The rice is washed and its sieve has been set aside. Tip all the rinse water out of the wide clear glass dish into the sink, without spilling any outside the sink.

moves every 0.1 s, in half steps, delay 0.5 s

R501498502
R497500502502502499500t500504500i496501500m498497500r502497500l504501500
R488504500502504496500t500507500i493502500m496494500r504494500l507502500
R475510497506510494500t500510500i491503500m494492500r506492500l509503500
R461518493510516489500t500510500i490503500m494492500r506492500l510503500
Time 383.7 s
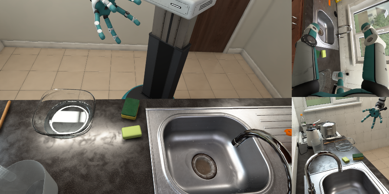C549 R489573404569530434440471425158t500410647i585472647m553573647r447573647l415472647e489466471

R450524490513520487500t500509500i490503500m494491500r506491500l510503500
R442528488515524486500t500506500i490504500m494491500r506491500l510504500
R439528487516526484500t500505500i490504500m494491500r506491500l510504500
R444530489516526484500t500505500i490504500m493491500r507491500l510504500
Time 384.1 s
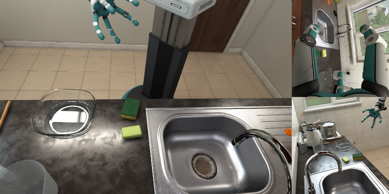C549 R487574404568529432438474426153t500415647i580474647m550568647r450568647l420474647e488467471

R446530488516526484500t500507500i490503500m493491500r507491500l510503500
R448528487518528483500t500508500i489503500m493491500r507491500l511503500
R451528488519528484500t500508500i489503500m493491500r507491500l511503500
R453528488517526485500t500508500i489503500m493491500r507491500l511503500
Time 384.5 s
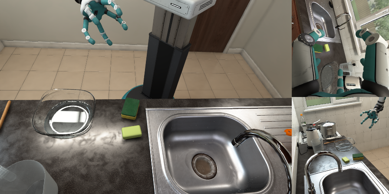C549 R475580401559530425425488435129t500426647i568478647m542558647r458558647l432478647e483471470

R456528489516526484500t500509500i489504500m493491500r507491500l511504500
R459528490518528483500t500509500i490504500m494491500r506491500l510504500
R463528489517528485500t500509500i495502500m497495500r503495500l505502500
R465526488517526485500t500509500i496501500m498496500r502496500l504501500
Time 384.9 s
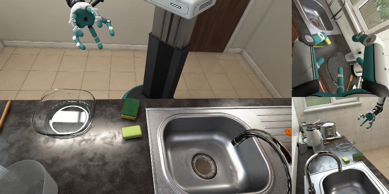C549 R462587397548533419413507451106t500434647i556482647m534547647r466547647l444482647e477476469

R468526489516526484500t500510500
R470526488518526483500t500506500
R472526489519526484500t500502499i498501499m499499499r501499499l502501499
R473526490517526485500t500502500i499500500l501500500
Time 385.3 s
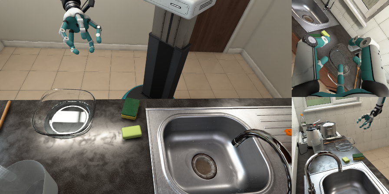C549 R452593395536539415407523471082t500445647i544486647m527537647r473537647l456486647e474480469

R479526492516526484500t500502500
R480524491518528483500m500501500r500501500
R482524490519526484500
R485524490517526485500
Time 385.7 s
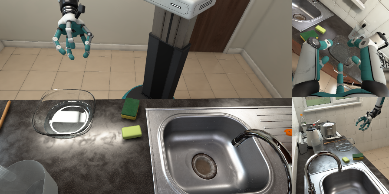C549 R444600391525546415408538493072t500455647i542486647m526535647r474535647l458486647e473482467

R488524491516526484500
R490524492516526484500
R493524492517526485500
R496522493517524485500
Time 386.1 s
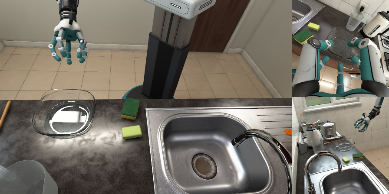C549 R439606389515554417414549517069t500457647i541486647m525534646r475534646l459486647e473483465

R499516494513520487500
R500512496511516491500
R502510499508512493500
R500506500504506495500
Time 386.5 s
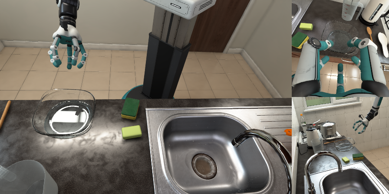C549 R436612387508562422425555536070t500457647i541486647m525535646r475535646l459486647e474484461

R501502502502502499500
hold
hold
R501498502500500500500
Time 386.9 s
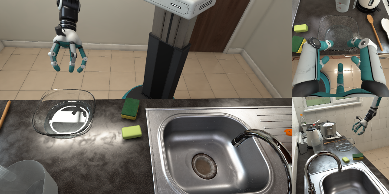C549 R435616385502569428437557553070t500457647i541486647m525535646r475535646l459486647e476484458

hold
R501500502t500503500i497501500m499499501r501499501l503501500
R504508500t500505500i495502500m498496501r502496501l505502500
R508518493m497496500r503496500
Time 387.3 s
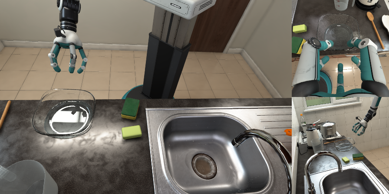C549 R435617385501571429440557556070t500457647i541486647m525535646r475535646l459486647e476484458

R512536486t500504499i494502498m497495498r503495498l506502498
R515550482t500509497i488504496m493490496r507490496l512504496
R512560481t500501500i501500500m500499500r500499500l499500500
R509560483t500500501i501500501m501501501r500501501l499500501
R505552485t500501502i500500502m500501502r500501502l500500502
R503542489t500504501m498498501r502498501
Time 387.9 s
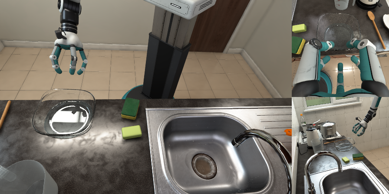C549 R436620384502571429440557556063t500461647i537488647m524532647r476532647l463488647e476486456

R499536491500502500500t500505500i496501500r502497500l504501500
R500534493t500506500i495502500m497496500r503496500l505501500
R502532492t500506500i495502500m497496500r503496500l505502500
R500528493t500506500m497496500r503496500
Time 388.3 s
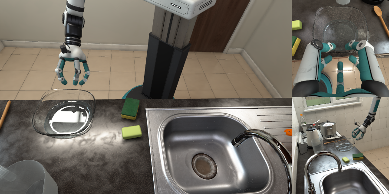C549 R438632380502571429440557556054t500465646i533489646m521528646r479528646l467489646e472496450

R501518497t500506500i495501500m497496500r503496500l505502500
R502510499t500504500i495501500m497496500r503496500l505501500
Rt500500499i495501500m497496500r503496500l505501500
Ri495502500m497496500r503496500l505501500
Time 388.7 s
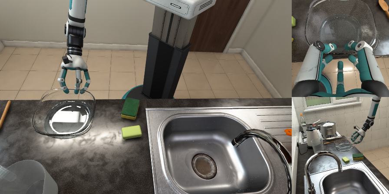C549 R438641377501571429440557556047t500470647i530490646m519526647r481526647l470490646e471504447

Ri495502500m497495500r503496500l500499500
Ri495502500m497495500r503496500l500499499
Ri497501500m497495500r503496500
Ri500500499m497494499r503495499
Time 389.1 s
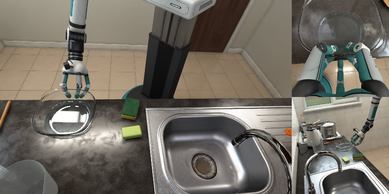C549 R438646376501571429440557556036t500476647i524492647m516522647r484522647l475492647e470508445

Rm497493499r503495500
Rm497493499r503496500
R501498502m497493499r503496500
Rm497492499r503496500
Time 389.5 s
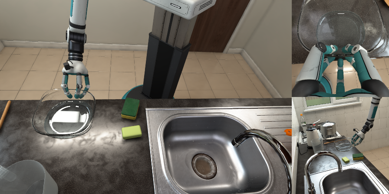C549 R438646376501571430440557557030t500474646i520493647m512518647r488517647l476493647e470508445

Rm497491498r503495499
Ri500501500m497491498r504495500
Rm496489500r504495501
Rm496489500r505495502
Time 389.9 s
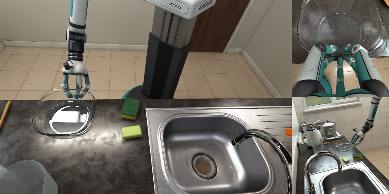C549 R438646376501571430440557557023t500474646i520493647m508516648r491512647l476492646e470508445

Rt500507498i491504496m494486493r508492495l508503497
Rt500517492i478508486m488475477r515483480l521507488
R503496501t500525486i467511476m481466463r522475466l531510478
R503492501t500524486i468512475m482467464l527509480
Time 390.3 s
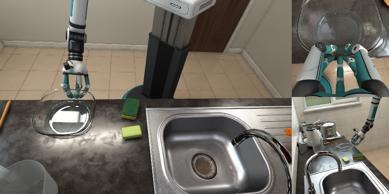C549 R438646376501571430440557557018t500473647i520492647m506513649r493508647l476492646e470508445

R503484501t500521488m483468468r520479473l523508483
R501476502t500519489m483470469
R498468501l522507484
R499464503i470514476
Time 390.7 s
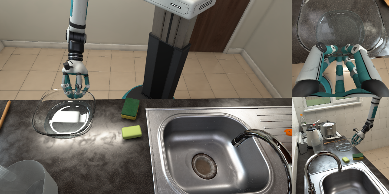C549 R438646376501571430440557557011t500476646i518493646m502511650r494501647l483494644e470508445

R499460503
R498454504
R498460504
R499470503
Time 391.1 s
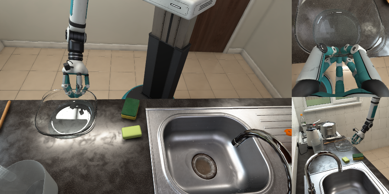C549 R439645376501573432440555558006t500480644i516492645m501509647r496500643l486496641e471506445

Rt500518489i471515476r520479473
R502490503
hold
R499490503488500500500
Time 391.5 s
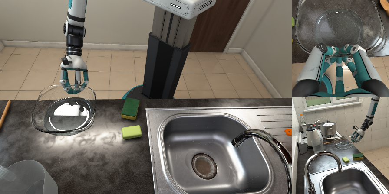C549 R439638376501574432440555559007t500480644i516492645m501509647r495500643l486496641e473500447

R499492503486500499500
Rr521478472
hold
R500492504490500499500
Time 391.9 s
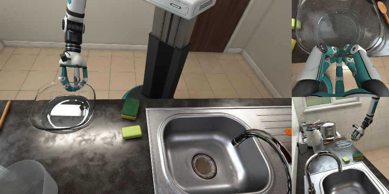C549 R439635376501573432440555558007t500480644i516492645m501509647r495500643l486496641e474498447

hold
R504492502490498499500
R509490499490496499500t500517490i471516476r521478471
R519488493490490499500
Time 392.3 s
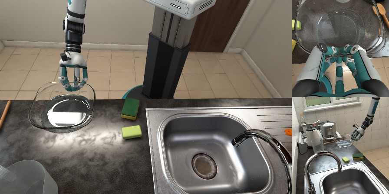C549 R438635376501572430440556557007t500480644i516492645m501509647r495500643l486496641e473498448

R530486487490486499500
R543484479491480501500
R556484473491476501500
R568484469490470499500i472516476r522477470
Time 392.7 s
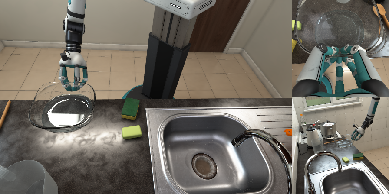C549 R439635376501571430440557557007t500480644i516492645m501509647r495500643l486496641e473499448

R573484466492468498500i471516475r520479473
R574486463492466498500
R574488463492466498500
R574490463492466498500
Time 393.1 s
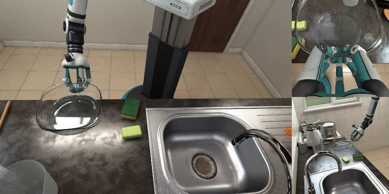C549 R445634372508571430435557550007t500480644i516493645m501509647r495500643l486496641e475498446

R575492465492466498500t500516491r520478473
R576492464492466498500
R574492463492468495500
R574494463492468495500
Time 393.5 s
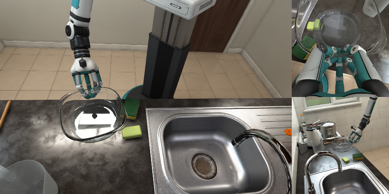C549 R461632364524571434425557533007t500480644i516493645m501509647r495500643l486496641e480498440

R574496463492466495500i471517475r520478472
R574498463492466495500
R574500463494468494500
R574504463494468494500
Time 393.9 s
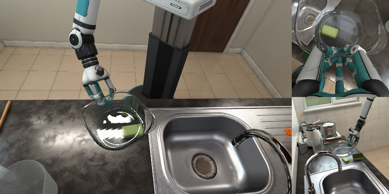C549 R478632355539571442418555513007t500480644i516493645m501509647r495500643l486496641e486500434

R574504463494468494500r521477471
R567502467494470494500
R557500471496474493500t500515492
R547498477496478493500
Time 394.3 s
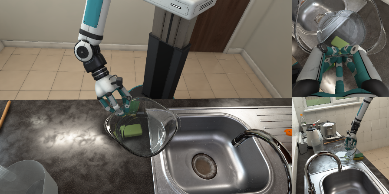C549 R495633346552572453417555491007t500480644i516493645m501509647r495500643l486496641e493505426

R538494482496484493500
R526492489495488491500
R516492495497492490500i472518476r521477470
R506492499i471518474
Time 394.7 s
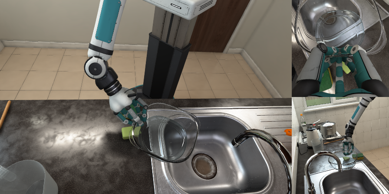C549 R512636338561572467421554472007t500480644i516493645m501509647r495500643l486496641e501512419

R501492502498500489500
R499490503499500487500i472518475r521476469
hold
hold
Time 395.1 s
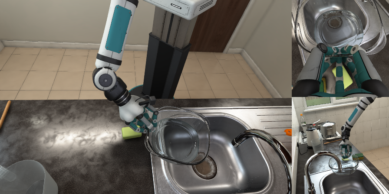C549 R520637334564573475425554462007t500480644i516493645m501509647r495500643l486496641e505518416

R499492505499502491500
hold
Rt500514492r521476468
R498486501497500495500
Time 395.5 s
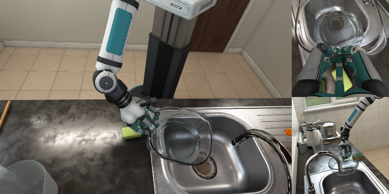C549 R522637333566571478427556461007t500480644i516493645m501509647r495500643l486496641e505520416

R497478499496498500500t500514493i471518474
R498466497495498508500
R500456496493498516500
R501448495492496521500i472518475r522476467
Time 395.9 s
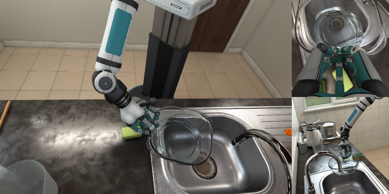C549 R522637333567571478427557461007t500480644i516493645m501509647r495500643l486496641e505520416

R503446493492496526500
R509446492492496526500
R512448493491496524500
R512452493492498521500
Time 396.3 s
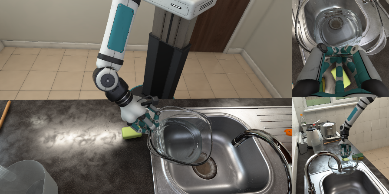C549 R521634332562575478424552460007t500479645i516493645m501509646r495500643l486496641e507516416

R513458495492498521500
R513462495492498519500
R514464496493498516500
R514466496493498516500t500513493i471519473r519480476
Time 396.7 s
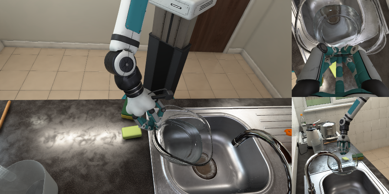C549 R522625330544587476415530456007t500479645i516493645m501509646r495500643l486496641e515501419

R516468495493496516500i472520474r518478473
R516472495493498516500i471519473r519480476
R515474494491498517500
R513476495491498517500
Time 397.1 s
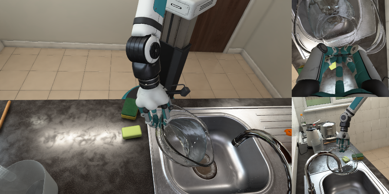C549 R525617328525593472412509453006t500479645i516492646m501508646r496499642l487495641e523492422

R511478496493498516500
R512480497493498516500
R514480496490498515500
R513480499490498515500
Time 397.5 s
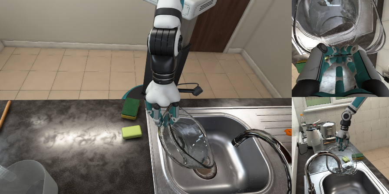C549 R527613326509595469413492451006t500480645i516492646m501508646r496499642l486495641e529487424

R514482501491498517500
R516484500491498520500t500512494i471520472m483471470r519481476
R516484500491498520500
R517482501491498520500t500511494i471521472m482472471
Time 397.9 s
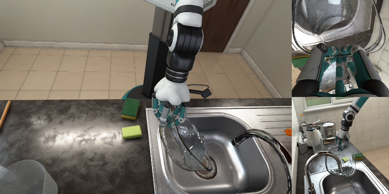C549 R529610324495594465416477450006t500480644i516492646m502508646r496499642l487495641e535485425

R517482501489498521500
R518482499488496523500r518482477
R519484496489496525500
R520484495488498526500t500510495
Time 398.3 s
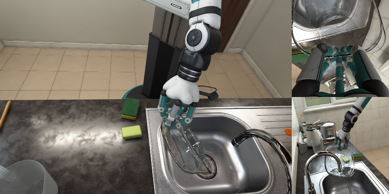C549 R532607322478588459424458451005t500480644i516491646m502507646r496498642l487495641e541484425

R520482495487498529500i471522471
R522482498485496530500
R523482500485496530500i470522469
R524484502485496530500
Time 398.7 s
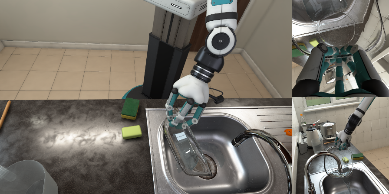C549 R535605321465581454433444452005t500480644i516491646m503506646r497497642l487494641e547485426

R527484502485496530500t500509496i470522470
R534484506486498532500t500508496i471522471l521510485
R538482510484498533500t501509496i472524472r516479475
R541484515483496531500
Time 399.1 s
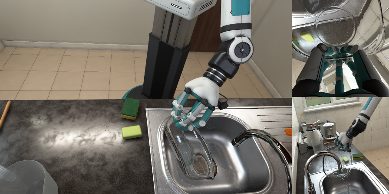C549 R538602319449568447449427455004t500480644i516492645m503505645r497497641l487494641e554489424

R542484517484496528500i473524472r516479474
R535488516487498524500t501508496i473524473
R529490513490498518500t501508496
R518492510491498512500t501508496i473524473
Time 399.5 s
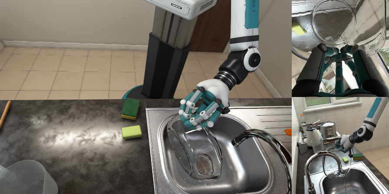C549 R544599318436549440469413462003t500481644i515492645m503505645r497496641l487493641e562495423

R511494510493500509500t501508496i474524474
Rt501508496r517479473
Rt501508496i473524473
Rt501508496i474524474r517479472
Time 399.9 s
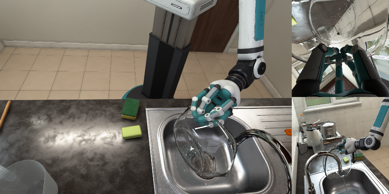C549 R553596321429525435493405471003t500481644i515492645m503504645r497496641l488493641e570503422

R500494504498500501500t501508496
R500492504498500504500t501508496
Rt501508496i473524473
Ri474524474
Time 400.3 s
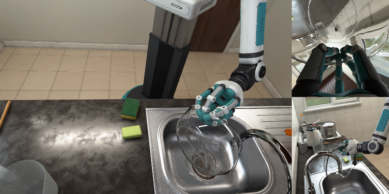C549 R556596322428518433500404474003t500481644i515492644m503504645r497496641l487493641e573506422

Rt501507496r518478471
Rt501507496
hold
R499494505498500501500
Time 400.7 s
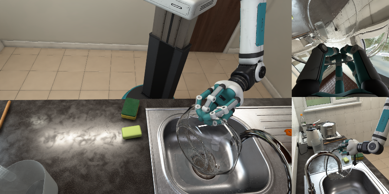C549 R556596322427517434502404473003t500481644i515492645m503504645r497496641l487493641e573506422

R500492507r518478470
hold
hold
R498494504497500502500t501507497
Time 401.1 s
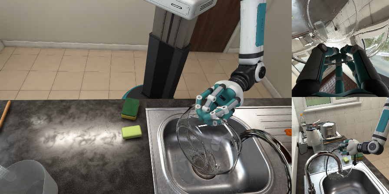C549 R556596322427517433502404473004t500481644i515492645m503504645r497496641l488493641e573506422

hold
R500494504i474524475r518478469
hold
R500494504r519478469
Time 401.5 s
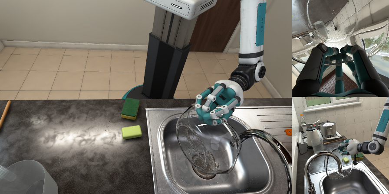C549 R556595322427517434503404473004t500481644i515492645m503504645r497496641l488492641e573506422

hold
R494494501500500496500i475524475
R486496497501500490500
R473496493506502483500r519478468
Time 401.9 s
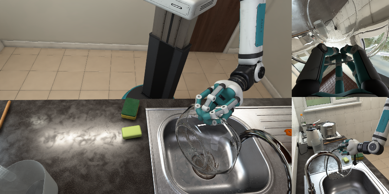C549 R556595322427516433503404474004t500481644i515492645m503504645r497496641l488492641e573506422

R460498491510504473500
R455502492511504468500
R456504493510504466500
R460504496510504466500
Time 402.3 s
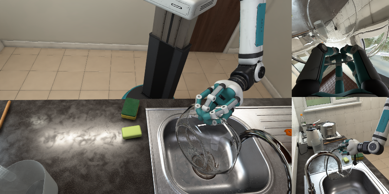C549 R556596322427517434502404473004t500481644i515492645m503504645r497496641l488492641e573506422

R465504500511504463500
R471506506511504463500
R474504511511504463500t500508496i472522472r517485479
R477502512511504463500
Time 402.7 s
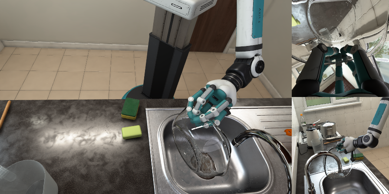C549 R548597320430535437485407466004t500481644i515492645m503504645r497496640l488492641e566499422

R477502512511504463500
R479504512511504463500l521511484
R479504512511504463500
R474504515511504463500
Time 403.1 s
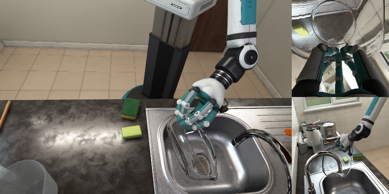C549 R540601319440557444461418459004t500480644i515492645m503504645r497495640l488492641e557492424

R468504517510504462500
R458504523508506463500
R446504530509510464500
R442502535509516464500
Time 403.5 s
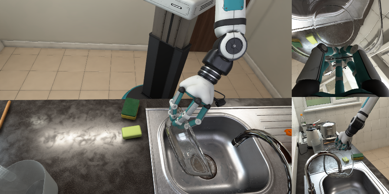C549 R536604321456576452440435453004t500480645i515491645m503504645r497496640l487493641e549486425

R440500536507520465500
R444500536504522467500
R446500534502524468500
R448502533503526470500
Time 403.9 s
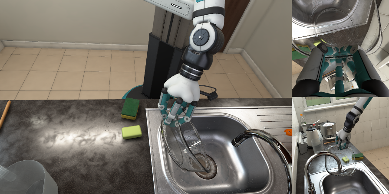C549 R529607324476588460424457451005t500480645i515491645m503504645r497496640l487493641e540483426

R448502533501528471500
R449508532498528473500
R449512532496530474500
R451516531496530474500
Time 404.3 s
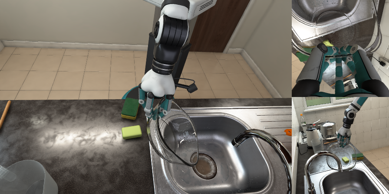C549 R517609331492594467410479461005t500479645i516490646m503505645r497496640l487493641e529481428

R451516531495530475500
R453516530493532476500
R454516532491532477500
R452516533489532478500
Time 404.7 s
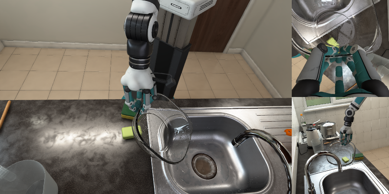C549 R506611337504595469402497480005t500479645i516490646m502505645r497496640l487493641e520481429

R452516533488534479500
R451516531487534482500
R451516531485534483500
R451516531484534484500
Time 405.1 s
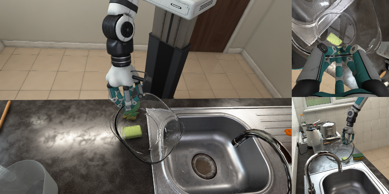C549 R495617343511593465401513504005t500479645i516490646m502505645r497496640l487493641e512483431

R451516534485534486500
R449516535483534487500
R446516534481534488500
R441514538482534490500
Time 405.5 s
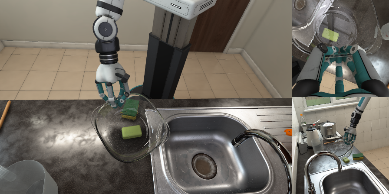C549 R486621349512590458406524524005t500479646i516491646m502505645r497496640l487493641e504484433

R436512541483534491500
R427510546484534496500
R419508551487534498500
R417514552491528501500t500512494i473526472r516479475
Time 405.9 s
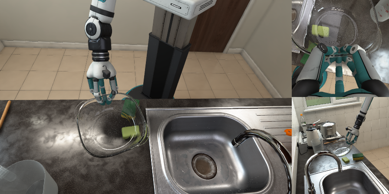C549 R474627356507584447419536546005t500478646i516490646m502505645r497496640l487493641e497487435

R419524548491518501500t500511494i471524470r518484479
R436534541493510500500
R455536529494504501500
R474532518
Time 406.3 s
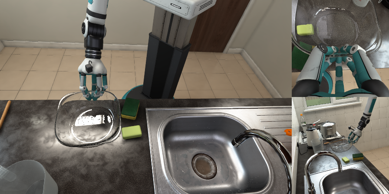C549 R462631363498580440433543560005t500478646i516491646m502505645r497496640l487493641e490490438

R487526510
R494516506
R499508505
R500502504493500500500
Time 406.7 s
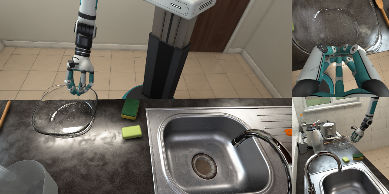C549 R442638374486578439445545570005t500478646i515491646m502505645r497496640l487493641e480495442

hold
hold
R501494502501500502500
R500496500509500504500t500508496i474517477m486479480r513487485l517508489
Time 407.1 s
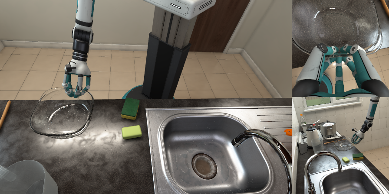C549 R438645376486578439444544570005t500479645i515491645m502505645r497496640l487493641e476502442

R500496500508500502500t500502499i491506495m495492495r505495496l506503497
Rt500499500i501500500m500501500r500501500l500500501
Rl499500500
R500498504t500498500i501500500m500500499r499501500
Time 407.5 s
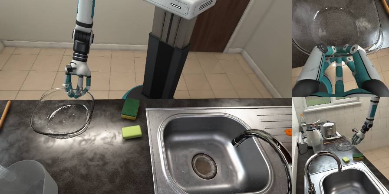C549 R438646376486577438444545570005t500479645i515491645m502505645r497496640l487493641e476503442

Ri501500500m500499499
Rt500496500i503500500m501501499r498502500l499499499
Rt500493500i508500500m505506499r494510502l493498501
Rt500489501i514500500m510512500r489519504l487497503
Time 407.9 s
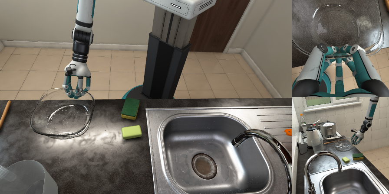C549 R438646376484581443443539572006t500479645i515490646m503506646r497497641l486493642e477502440

Rt500490501m513515501r487523505l485497503
Rt500494501m512514502r489520505l488498503
Rr493514503
R502496503i502500500m504506500r496509501
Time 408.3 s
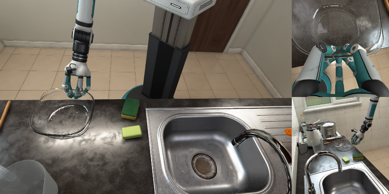C549 R438646376484580443443540572009t500476645i518489646m504508646r496498641l484493642e477502441

R501484506t500496500i505499501m504506500r496508501l495498501
R500468512t500494500i507498501m505507500r495508500l493498501
R499446517t500495500l494498500
R500428523t500501500i502500500m501502500r498502500l499500500
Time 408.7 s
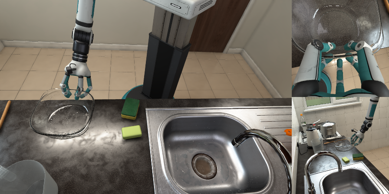C549 R438646376484580443443540572041t500465646i530490646m516522646r484519645l470490645e477502441

R500416535t500499500i503499500m502502500r498502500l498499500
R501412544t500495500i506498500m503505500r496504500l495499500
R498418552t500490500i509497500m506507500r495507500l491497500
R500430554500500500500t500491500i509497500m506508500r495508500l492497500
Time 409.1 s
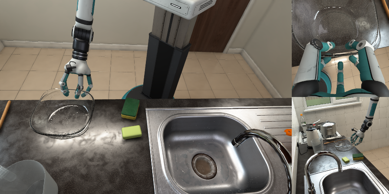C549 R438644377484580443443540572055t500463647i533489646m520528647r480528647l465488646e478499442

R499448545
R501466532r498503500
R501484518
Rl499500500
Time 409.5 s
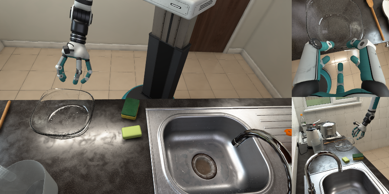C549 R438625384484580442443540572066t500459647i539487647m524533647r476533647l460487647e482484450

hold
hold
hold
hold
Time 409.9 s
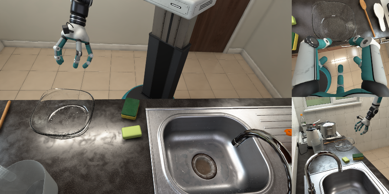C549 R438614393484580442443540572083t500450647i547485647m529540647r471540647l453484647e486474459

hold
hold
hold
hold
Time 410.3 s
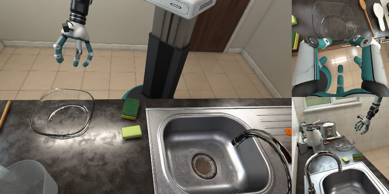C549 R438613394484580442443540572084t500450647i548484647m530541647r471540647l452484647e486473459

hold
hold
hold
hold
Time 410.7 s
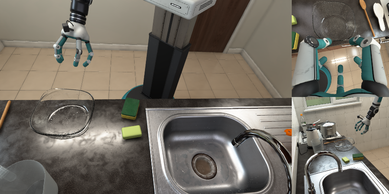C549 R438613394484580442443540572084t500450647i548484647m530541647r471540647l452484647e486473459

hold
hold
hold
hold
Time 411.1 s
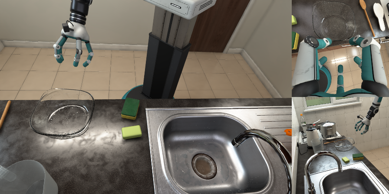C549 R438613394484580442443540572084t500450647i548484647m530541647r471540647l452484647e486473459

hold
hold
hold
hold
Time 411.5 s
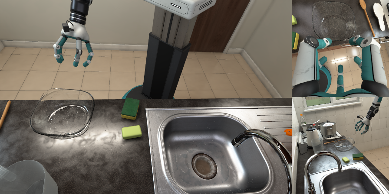C549 R438613394484580442443540572084t500450647i548484647m530541647r471540647l452484647e486473459

hold
hold
hold
hold
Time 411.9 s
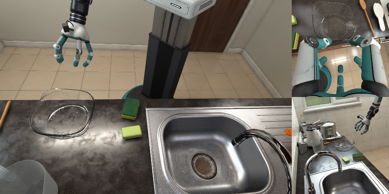C549 R438613394484580442443540572084t500450647i548484647m530541647r471540647l452484647e486473459

done
